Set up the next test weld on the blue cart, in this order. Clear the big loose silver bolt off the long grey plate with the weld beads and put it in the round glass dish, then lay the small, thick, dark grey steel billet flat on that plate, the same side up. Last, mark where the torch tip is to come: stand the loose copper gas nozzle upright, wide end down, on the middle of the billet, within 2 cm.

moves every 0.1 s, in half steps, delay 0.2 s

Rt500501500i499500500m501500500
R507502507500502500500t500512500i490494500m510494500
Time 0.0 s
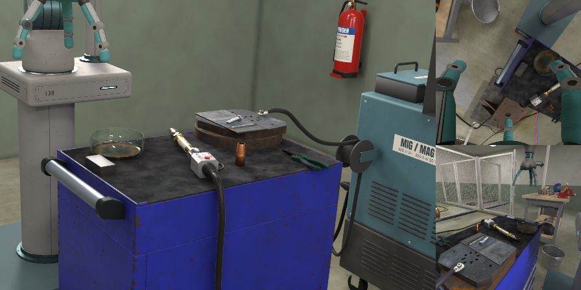C518 R420573622500600500581500559184t500394679i591553679m409553679e392482723

R519506516500504500500
R539510534500508500500t500511499i491495499m509495499
R559516552500512500500t500507499i491495499m509495499
R569520564500514500500t500506500i490495500m510495500
R576524569500516500500t500506500i490494500m510494500
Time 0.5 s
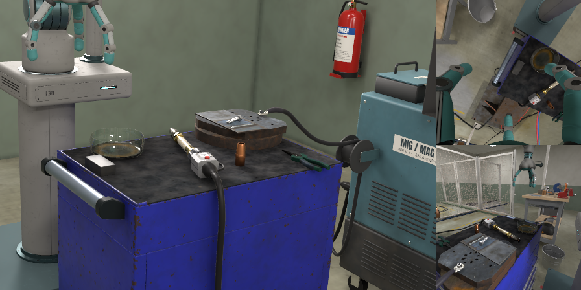C518 R426575627500600500583500555165t500407679i580546679m420546679e392481725

R578522569502516499500t500506500i489494500m511494500
R577522571502516499500t500507500i490494500m510494500
R577524571500516497500t500507500i490494500m510494500
R578522569500516497500t500508500i490494500m510494500
R578522569502516499500t500509500i490494500m510494500
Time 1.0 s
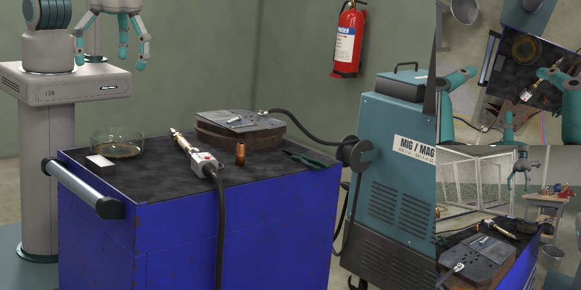C518 R447581646499600500591501542135t500418679i565538679m435538679e393480733

R578522569502516499500t500509500i490494500m510494500
R577524568502516499500t500509500i490494500m510494500
R577524568500516497500t500509500i490494500m510494500
R578524569500516497500t500511500i490494500m510494500
R578522569502516499500t500512500i490494500m510494500
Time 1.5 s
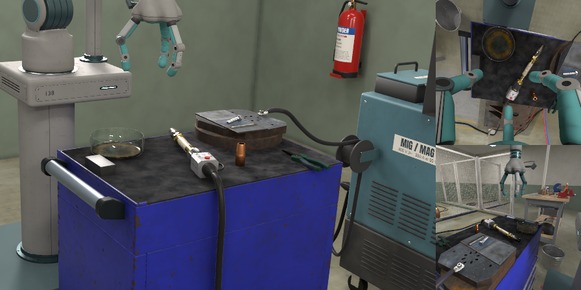C518 R467587663499600500596501529106t500430679i552530679m448530679e397481736

R578522569502516499500t500512500i489494500m510494500
R578522569500516497500t500512500i489494500m510494500
R578522569500516497500t500512500i489494500m510494500
R578522569502516499500t500512500i495497500m509495500
R578524569502516499500t500512500i495497500m505497500
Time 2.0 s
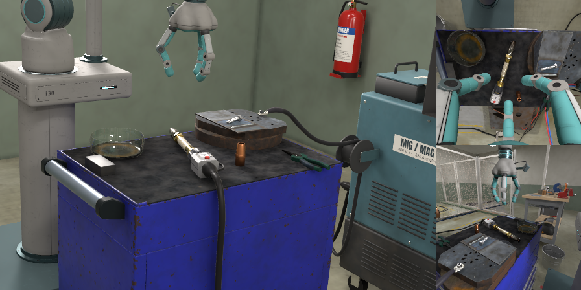C518 R491594685499600499599501511068t500449679i535520679m464520679e406483737

R579524567500516497500t500512500i497498500m503498500
R579528567502516496500t500502499i495497498m505497498
R576532566503516498500t500509497i485491494m514492494
R565540557502514499500t500503499i496498498m504498498
R549546541500512497500t500511497i491495496m509495496
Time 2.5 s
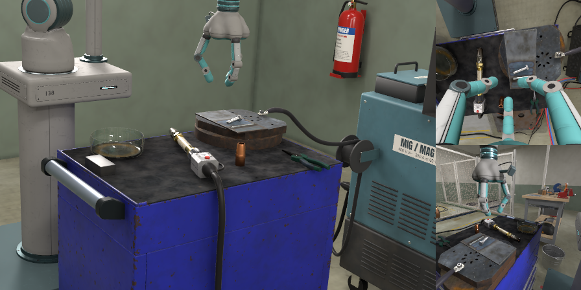C518 R510600702499600499600501497047t500464679i528516679m472516679e419488740

R529544524500508497500t500500502i508504504m492505504
R513534508t500501500i500500501m500500501
R503524500t500496503i508504504m492505504
R500514500t500498501
hold
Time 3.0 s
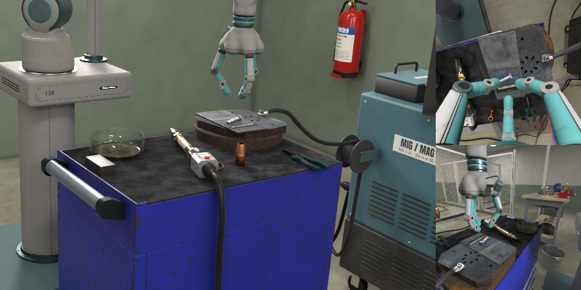C518 R521612712499600500599501488036t500470678i523513677m477514677e430494742

hold
R499502498i501501500m499500500
R502510499
R503520500
R503538500
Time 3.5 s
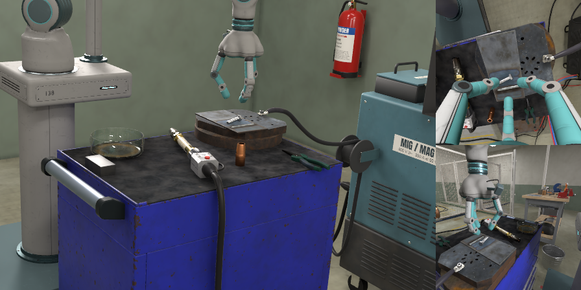C518 R521614712500600500599500488044t500468679i528516679m472516679e430495741

R504552502
R503554500
R503544500
R500530500
R500518500
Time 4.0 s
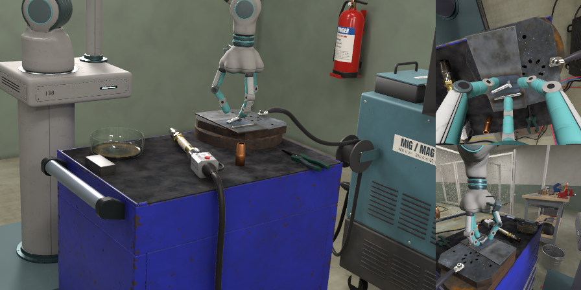C518 R522626712500600500599500488045t500468679i528516679m472516679e435499741

R500510500
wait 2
Rt500505500i496498500m505498500
hold
Ri496498500
Rt500505500i496498500m504497500
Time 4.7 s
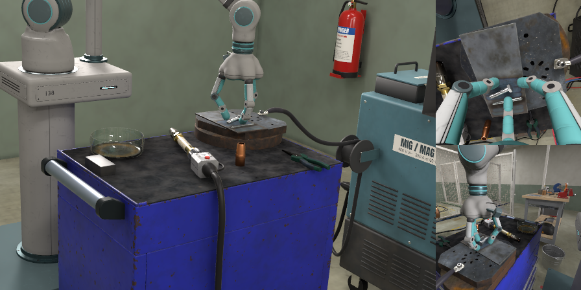C518 R523629712500600500599500488043t500469679i528516679m473515679e437501741

Ri496498500m504497500
Rt500504500i496498500m504497500
Rt500505500i496498500m505498500
Ri496498500m504498500
Rt500505500i496497500m504498500
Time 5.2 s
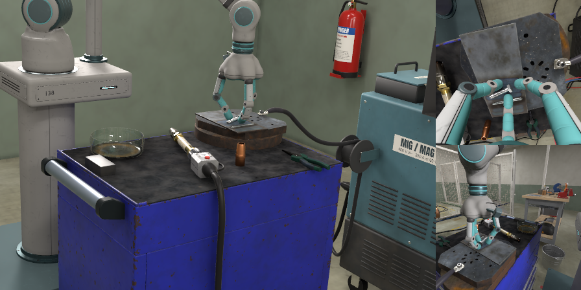C518 R523629712500600500599500488028t500476679i521512679m480511679e437501741

Rt500505500i496497500m504497500
Rt500505500i496497500m504497500
Rt500505500i496498500m504498500
Rt500505500i495498500m505498500
Rt500499500i495498500m501500500
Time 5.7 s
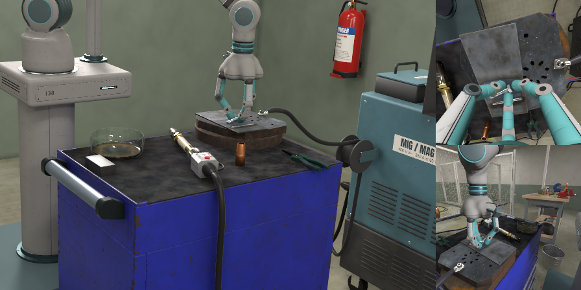C518 R523629712500600500599500488014t500484679i516509679m485508679e437501741

Rt500504498i495497497m505497497
Rt500511493i486492490m515492490
Rt500519489i479488484m523487483
Rt500520488i477487483m524485482
hold
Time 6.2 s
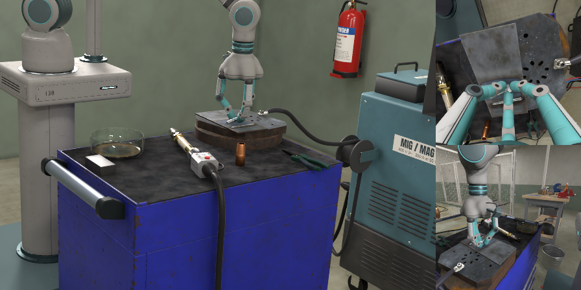C518 R523629712500600500599500488010t500485679i513507679m487507679e437501741

Rt500518489
hold
hold
R500484500
R496468498
R474454487500502500500
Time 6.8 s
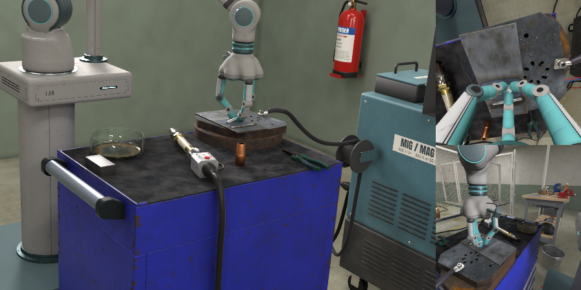C518 R523629712500600500599500488007t500487678i512507678m489507678e437501741

R447450474500504500500
R428462460500506500500
R414480455501508502500
R408492453501508502500
R407496451498506501500
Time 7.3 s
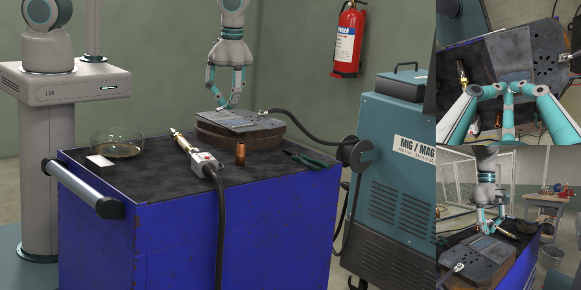C518 R512619707501600500599499485006t500487678i512507678m489507678e426493740

R407500451498506501500
R408500453500506503500
R408498453500506503500
R408498453500506503500
R407500451498508501500
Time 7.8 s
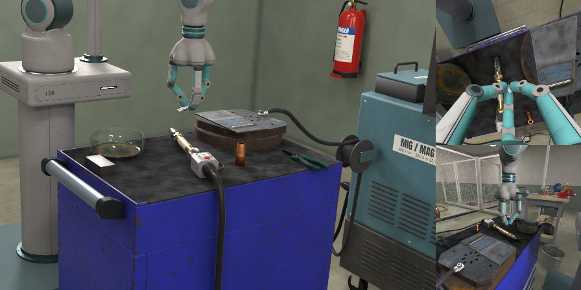C518 R487618694501600500598499479006t500487678i512507678m489507678e410486738

R407500451498508501500
R408500453500506503500i479486484m522485483
R408504453500506503500
R413510453500506503500
R422518459498506501500
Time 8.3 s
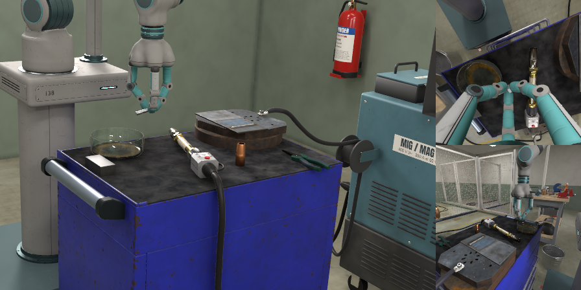C518 R461618681501600501596499473006t500487678i512507678m489507678e397483738

R446528472497504502500
R470532482
R487528492500502503500
R496518498
hold
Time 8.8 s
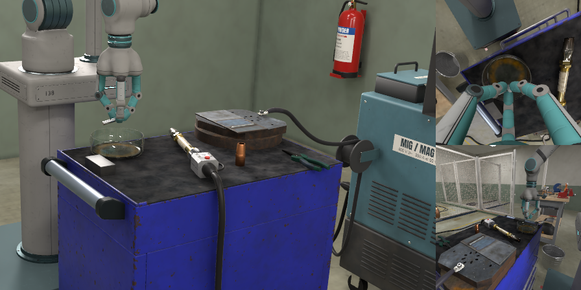C518 R443624672500600500595500469006t500487678i512506678m489506678e394483736

hold
hold
R502512499
R503526498
R502542499
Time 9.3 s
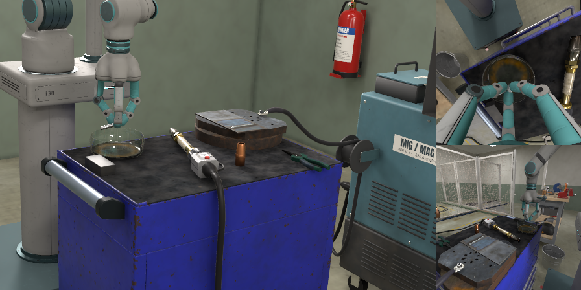C518 R443627671500600500595500468006t500487678i512506678m489506678e396483734

R502552499m521484483
R503548500
R501538502
R500524500
R499514498
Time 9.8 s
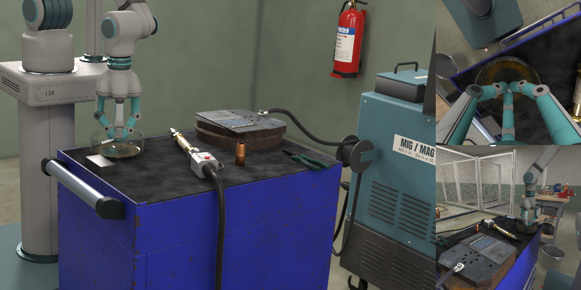C518 R443638671499600501595501468006t500487678i511506678m489506678e403487729

R500506500
hold
R500500500
hold
Rt500514492i484489489m516488488
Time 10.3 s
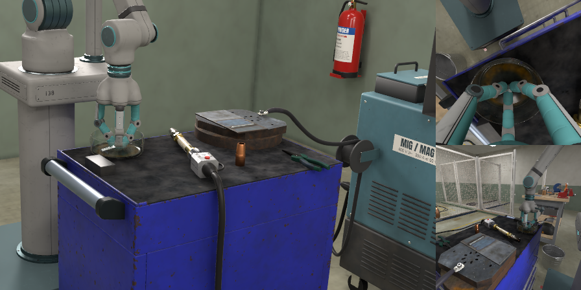C518 R443642671500600500595500468006t500487678i511506678m489506678e405489727

Rt500505498i494496497m506496497
R500502500t500499500i501500500m499500500
R500500500t500497500i503502500m497502500
R500496500t500495499i504502499m496502499
R500484500t500485500i513508500m486508500
R499466498
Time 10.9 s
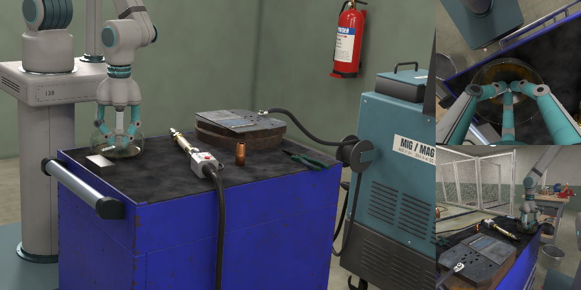C518 R443642671500600500595500468011t500485679i513507678m487507678e405489727

R497440492t500490501i509506501m491506501
R496420481500502500500
R492422454500504500500
R487440426500506500500
R480466406501506502500
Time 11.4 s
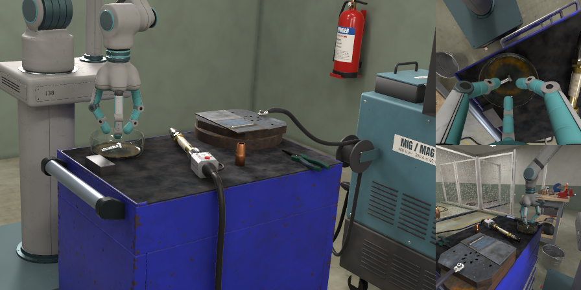C518 R443632670500600500595500467039t500470679i525515678m475514678e398485732

R480486399501506502500
R480498402500506503500
R481502408498504501500
R484508426498504501500
R489514446
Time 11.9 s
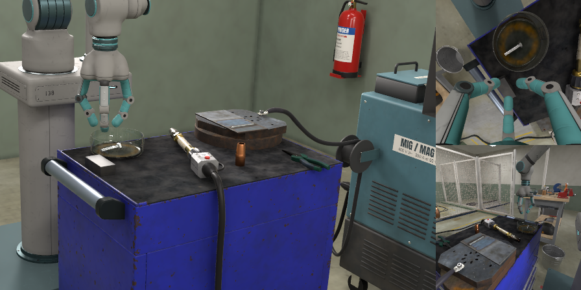C518 R438621645500600501592500462040t500470679i525515679m475515679e400487722

R495514472
R499514491
hold
R500502500
hold
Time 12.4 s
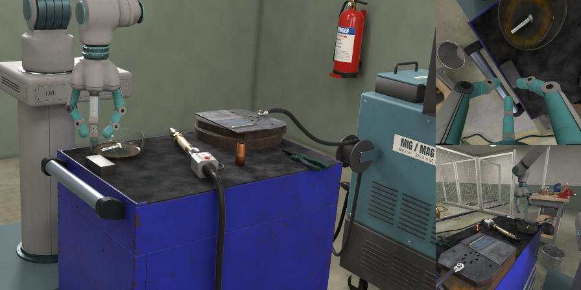C518 R435624633500600501592501460040t500470679i525515679m475515679e403491713

hold
R500510500t500488499i511506500m489506500
R500526500t500482499i517509500m483509500
R500546500t500483500
R500560500
R500562500
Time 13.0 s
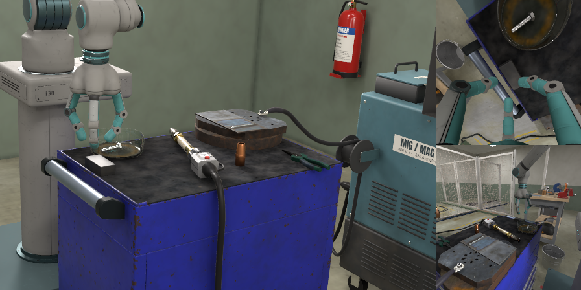C518 R435626632500600500592501460050t500464679i530517679m470517679e404492712

R500552500m499501500
R500536500
R498524501
R500510500
hold
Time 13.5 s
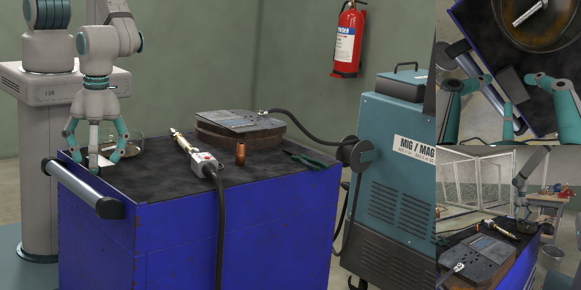C518 R435642632499600501592501460077t500451679i542524679m458524679e408498705

R500504503m499501501
hold
Rt500506500i495498500m504499501
Rt500512500i490495500m509495501
Rt500512500i490495500m510495501
Rt500499499i490494500m510494500
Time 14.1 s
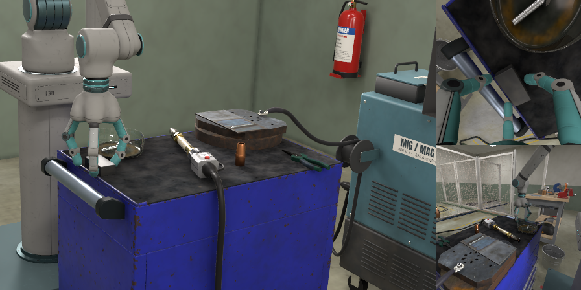C518 R436643632500600499592500460076t500452679i542524679m459523678e408498705

Ri501500500m511494500
Rt500510497i493495497m505497498
Rt500521494i482489491m513493493
Rt500530490i471483485m522488486
Rt500530489i470482484m522488486
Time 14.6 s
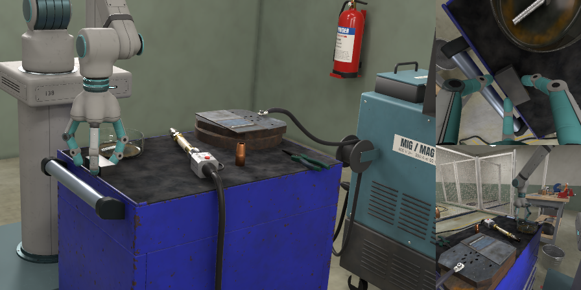C518 R436643632500600499592500461061t500454679i536521679m472516679e408498705

Ri472483485m519492490
Ri472482484m516499493
Ri473483486m516499493
hold
R500500500500500500500
hold
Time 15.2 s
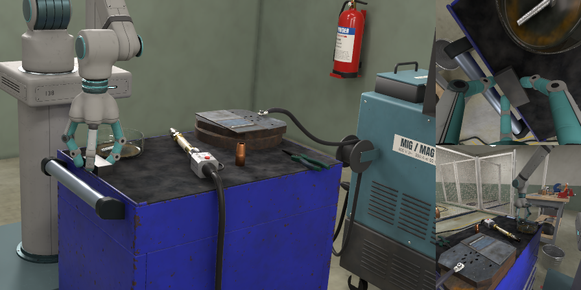C518 R434643632498600500592501462046t500461679i532519677m478504672e408499705

Rt500521490
hold
Ri472482485
Rt500520491
hold
Rm514501494
hold
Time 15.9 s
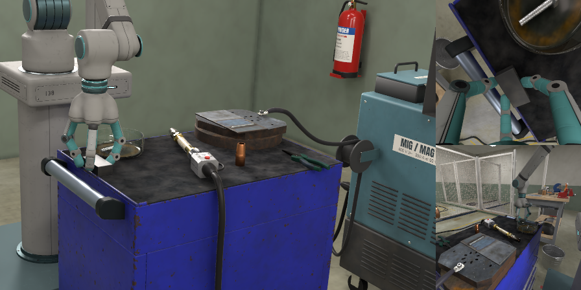C518 R434643632498600500593502463043t500465678i532521677m480504671e408499704

Rm515501494
hold
hold
Ri472481485m515502493
hold
hold
hold
hold
hold
Rm515503494
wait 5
Rm516503493
hold
Rm516504493
hold
hold
hold
hold
Ri472481484
hold
hold
Rt501519491
Rm516504494
Rm516505494
Rt501519492
Rt501519492
Rt501519492
Rt501519492i471481484
Rt501518492
Rt501518492
Rt501518492
Rt501518492
Rt501518492
Rt501518492m516505494
Rt501518492
Rt501518492
Rt501518492
Rt501518492
Rt501518492m516506494
Rt501518492
Rt501518492
Rt501518492
Rt501518492
Rt501517492
Rt501517492
Rt501517493
Rt501517492
Rt501517492
Rt501517493
Rt501517493
Rt501517493
Rt501517493
R504498502t501517493
R504494502t501517493m516507495
R504488502t501517492i470481483m516507494
R505482504t501517492
R507478503500502497500t501516492
R504476499499502496500t500513494i471481485m515498492
Rt500511495i472481485m515497492
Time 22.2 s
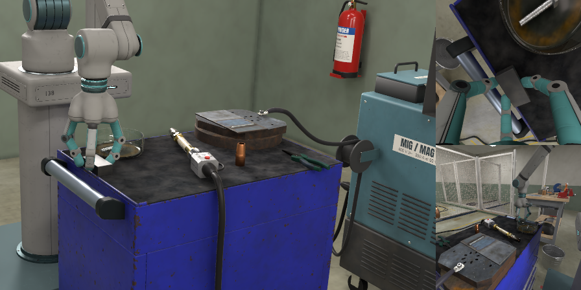C518 R434643633498600500593502463039t500471675i533521678m480505672e408498705

R500488500i470481484
Ri470481483m514501493
Rm515502494
R500494500m515503494
R500484500m515504494
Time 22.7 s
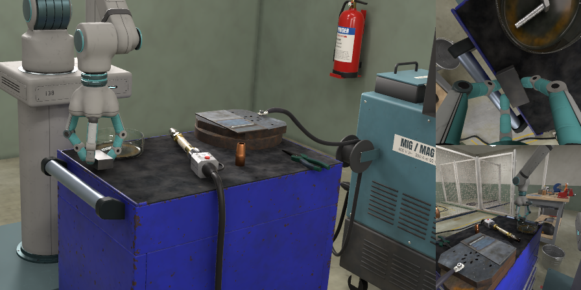C518 R435639632500600500592500462036t500474674i532522678m480502671e407496707

R500470500t500508496m516504493
R503446500
R506428505m516505493
R522420524i470480482
R538424547
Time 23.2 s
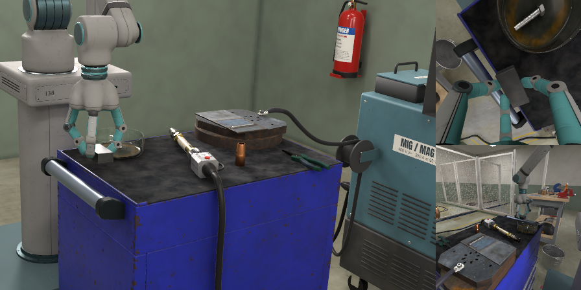C518 R435634633500600500592500462036t500474674i532522678m480502671e405494709

R552442564t500508497m517506494
R560466575
R565484582t500507497
R568492582i470481482m518506493
R568496582i470481483
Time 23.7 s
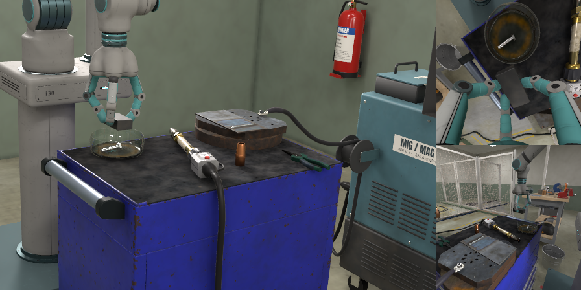C518 R446618646500600499592500462036t500474674i532522678m480503671e402487723

R567498580m518507493
R567496580
R568496582t500506497i470480482
R568496582
R568496582m518507493
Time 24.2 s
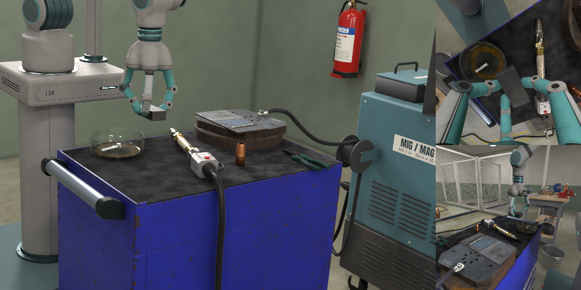C518 R462617666500600499592500462036t500474674i532522678m481503671e403485732

R569496581i470481482
R569496581503500498500t500505498
R569496581m519508493
R568496582i469481482
R568496582
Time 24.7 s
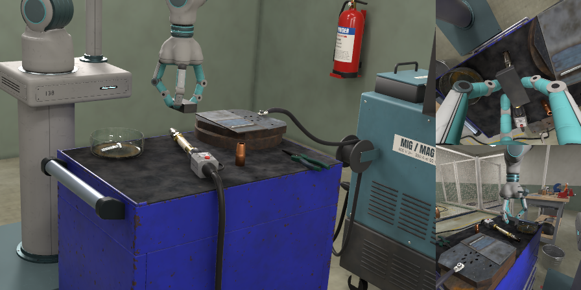C518 R483617691499600499592500462036t500474674i532522678m481504671e408486738

R567500580t500504498
R566502576i469481481
R558508569
R544516552
R529522534m519509492
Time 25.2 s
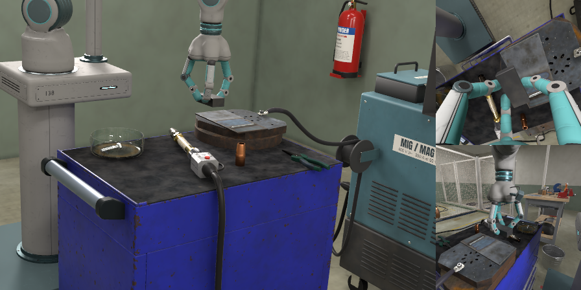C518 R500618711499600500592500462037t500474674i532522678m481504671e417488743

R513520515t500503499
R502514503
R500506500500502497500i468481481
Rm519509493
hold
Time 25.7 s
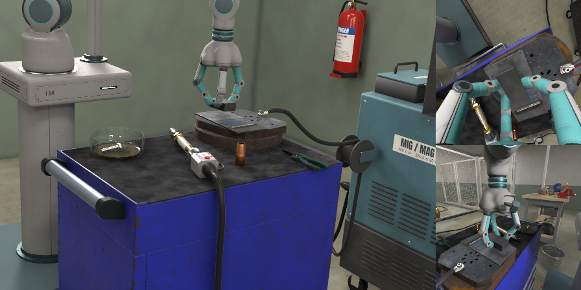C518 R508623722500600500592500462037t500474675i533522678m481504671e423492745

Rt500503499
Rt500502499
R500502500i468482480m520510492
R500512500
R499516498i467482480
R500514500
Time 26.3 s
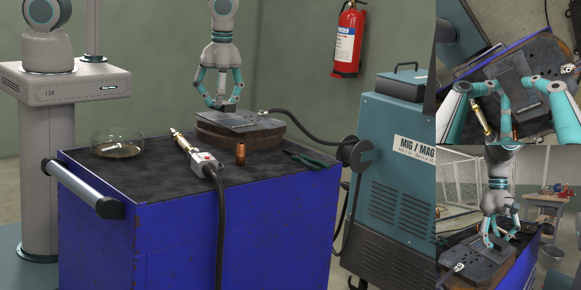C518 R508624722501600500592499461037t500474675i533522678m481504671e423492745

R500510500t500501499
R500506500
Rt500501500
hold
hold
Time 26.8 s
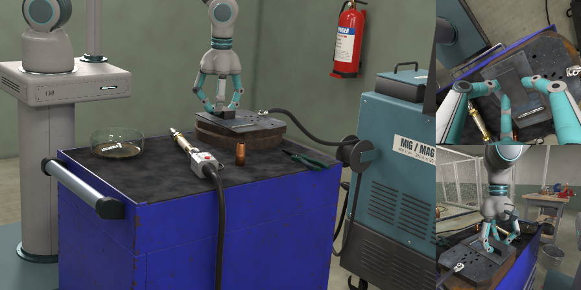C518 R508629722501600500592499461037t500474674i533522678m481504671e426494745

R500504500t500501500i482490492m510502497
Rt500500499i500499500m501500500
R498502501498500501500t500498499i502501500m498501500
R498498501t500496500i503502500m497503500
R498486501t500491502i505502500m489510503
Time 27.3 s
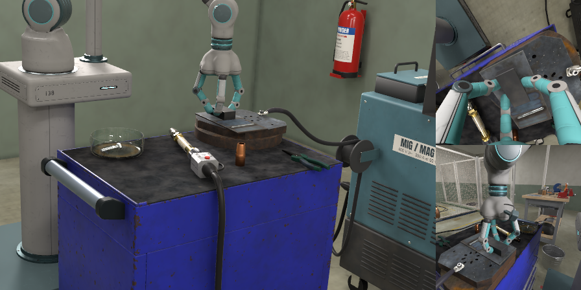C518 R508629722501600500592499461039t500473675i534522678m480504672e426494745

R500470497t500487503i506501500m484514505
R507452478t500489503i504500500m486515506
R512440455t500493502i499498500m492509504
R518452428i497497500
R521474409t500499501
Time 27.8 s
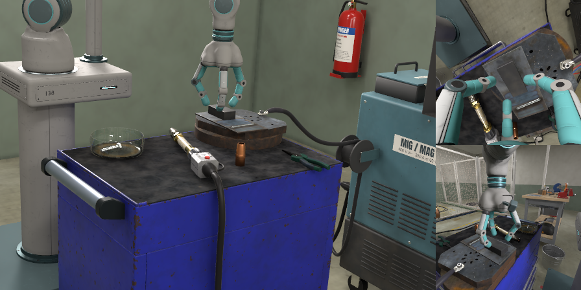C518 R509623720501600500592499461063t500460677i540524678m466516676e423492744

R523490401t500499501m500501501
R525496399
R525500399
R526498401
R526500401
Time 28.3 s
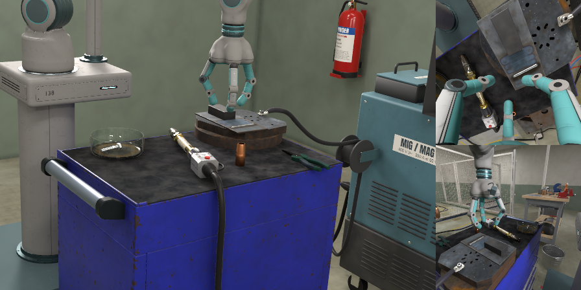C518 R515616693500600500592500461066t500457679i537521678m463521679e429495735

R526504401
R524510405
R520514415
R515522438
R509528464
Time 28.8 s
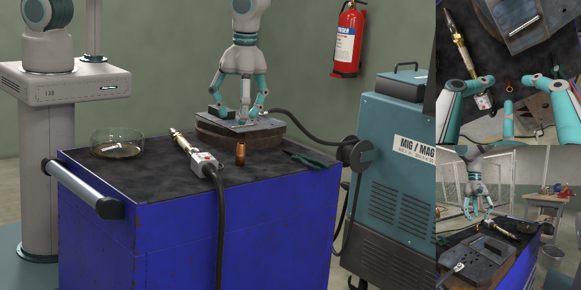C518 R522617666500600500592500461066t500457679i537521678m463521679e439506723

R505524487
R502516496
R500508500
hold
hold
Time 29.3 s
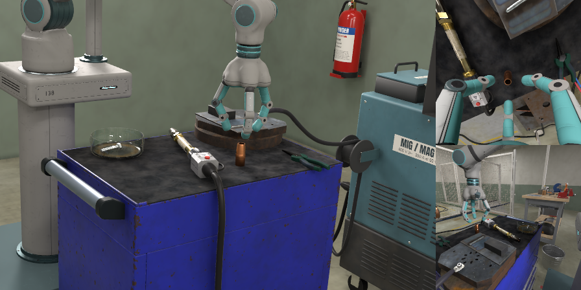C518 R524623659500600500592500461066t500457679i537521678m463521679e443513717

R498510501
R498524501
R498544501
R500558500
R498560501
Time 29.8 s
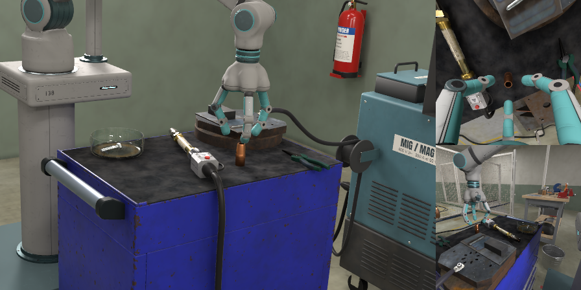C518 R524626659500600500592500461066t500457679i537521678m463521679e443513717

R500548500
R500534500
R500522500
hold
hold
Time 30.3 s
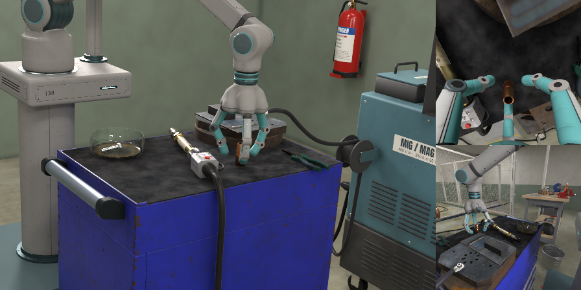C518 R524640659500600500592500461066t500457679i537521678m463521679e447519716

R500500500
hold
Rt500506500i496498501m505497500
Rt500512500i491495501m511494500
Rt500512500i490494500m511494500
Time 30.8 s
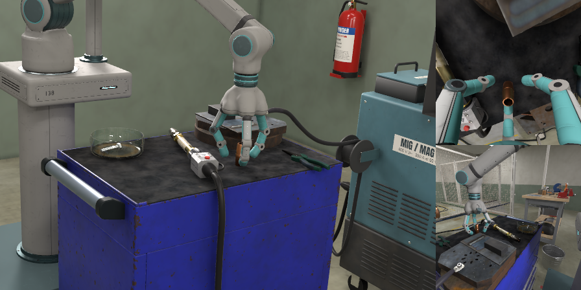C518 R524640659500600500592500461065t500457679i537521678m463521679e447520715

Rt500512500i489494500m511494500
Rt500512500i489493500m511493500
Rt500512500i489494500m511493500
Rt500511500i489493500m510494500
Rt500503498i495497497m505497497
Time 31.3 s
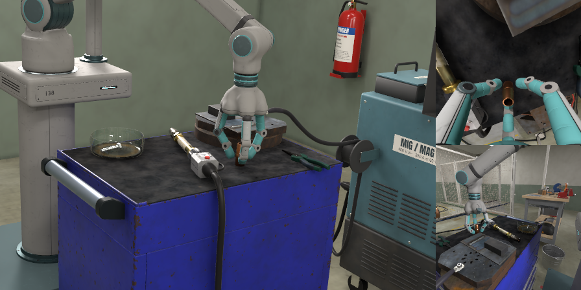C518 R524640659500600500592500461031t500476679i523513680m478512680e447520715

Rt500504496i493496495m508496494
Rt500505495i492496493m510494492
Ri493497495m508495494
Rt500507497i492496496m509495495
hold
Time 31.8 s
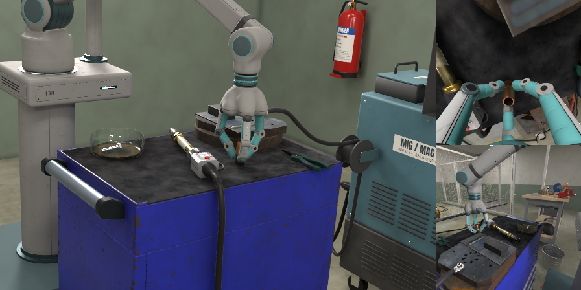C518 R524641659500600500592500461018t500481677i517509677m484509678e447520715

Rt500507498m509495496
hold
R500496500
R500484500
R500464500
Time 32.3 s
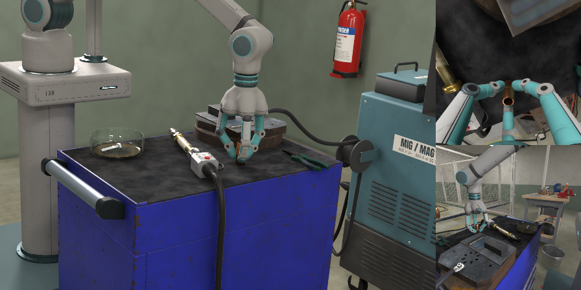C518 R524640659500600500592500461018t500482678i517509678m484510678e447520715

R500436500
R498412504
R497400520t500507496i491496495m510493494
R493404539t500508495i489495494m511492493
R488422562t500509495i488494494m513491492
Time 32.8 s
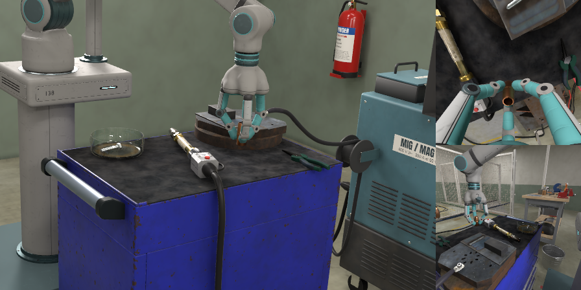C518 R523625660501600500592499461018t500482678i517509678m484510678e443514717

R483444583t500510495i488493493m514491491
R480468597t500508496i490494495m512493493
R479486603t500509496i489494494m514492492
R481496604t500508496i490495495m512493493
R481498604t500509496i489494494m513492493
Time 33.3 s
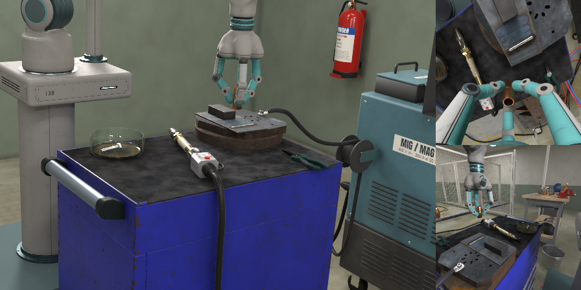C518 R519609681501600499592499461017t500482677i516509677m483509678e433499729

R479500605t500510495i488493493m514492492
R479502605
R480506600
R483508590
R485518569
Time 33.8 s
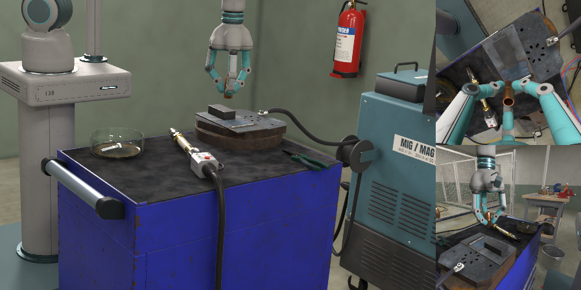C518 R514609710501600499592499461017t500482678i516509677m484509678e423491741

R491524543
R495524521
R499518506t500506497i493496497m509494495
R500510500
hold
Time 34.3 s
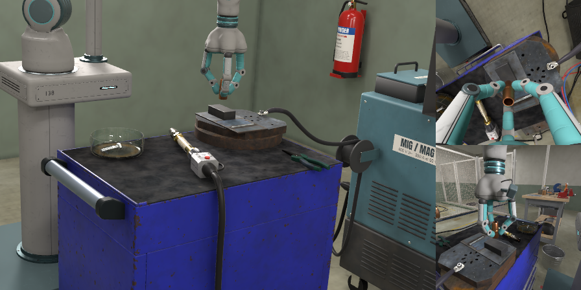C518 R511614724500600499592499461017t500482678i516509677m484509678e421490746

Ri492496496
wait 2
R500506500
R500514500
R498518501
R500518503
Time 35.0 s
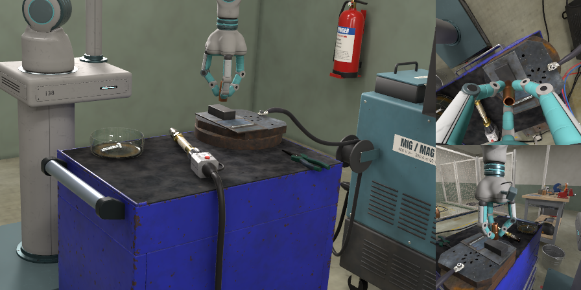C518 R511616723500600500592500461018t500482678i517510678m483509678e421491746

R501514502
R500508500
hold
hold
hold
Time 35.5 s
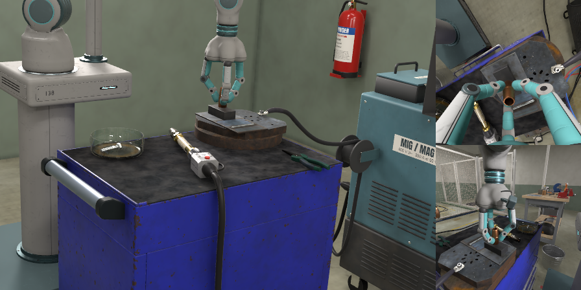C518 R511620724500600500592500461018t500482678i517510678m483509678e423492746

R500500500t500503499i496498498m505497498
R500502500t500499500i499500500m501500500
R500500500t500498500i502501500m498501500
R500496500t500496500i504502500m497502500
R500486500t500489500i510506500m490506499
R500472500t500477500i520511500m480512499
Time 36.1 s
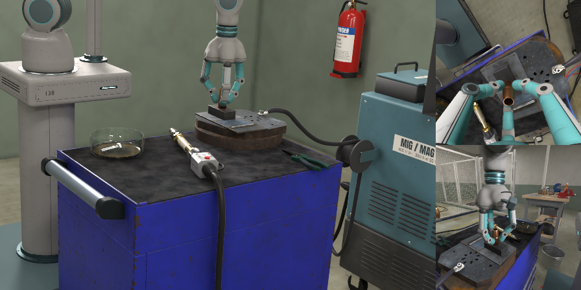C518 R511620724500600500592500461020t500480678i518510679m482510679e423492746

R500448500t500471501i527516501m472516500
R500426500t500468501i532519500m468519500
R500414500t500471500i526515500m474515500
R500412500
R500422500m493504500
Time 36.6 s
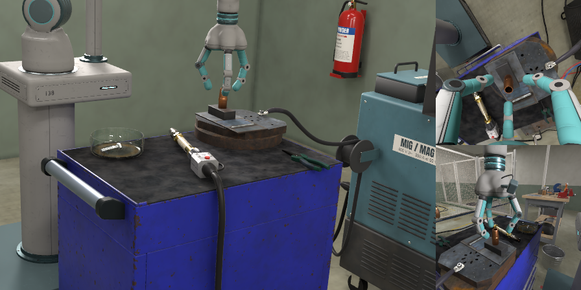C518 R511609724501600500592499461082t500450679i544526679m456525679e418489746

R500432500t500497500
R500452500
R500468500
R500484500
hold
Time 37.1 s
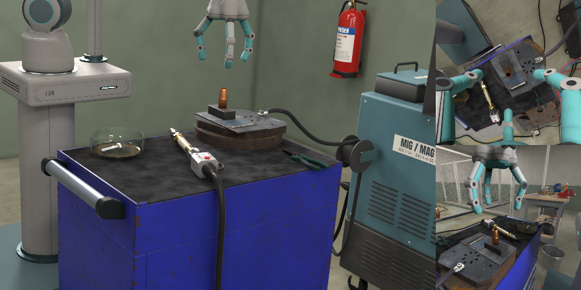C518 R511589724501600500592499461119t500430679i560535679m440535679e412485746

hold
hold
hold
hold
hold
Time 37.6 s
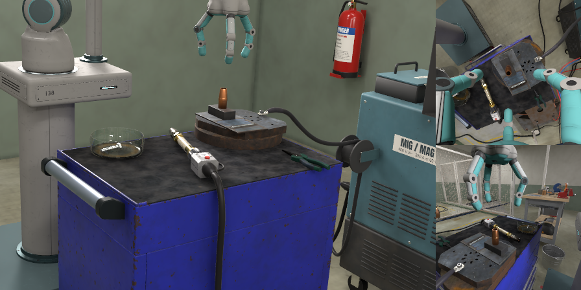C518 R511588724500600500592500461119t500430679i560535679m440535679e411485746

hold
hold
hold
hold
hold
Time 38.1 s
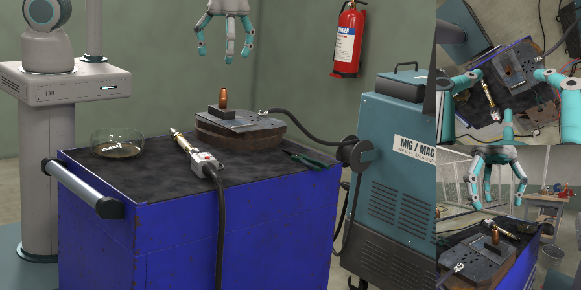C518 R511588724500600500592500461119t500430679i560535679m440535679e411485746

done
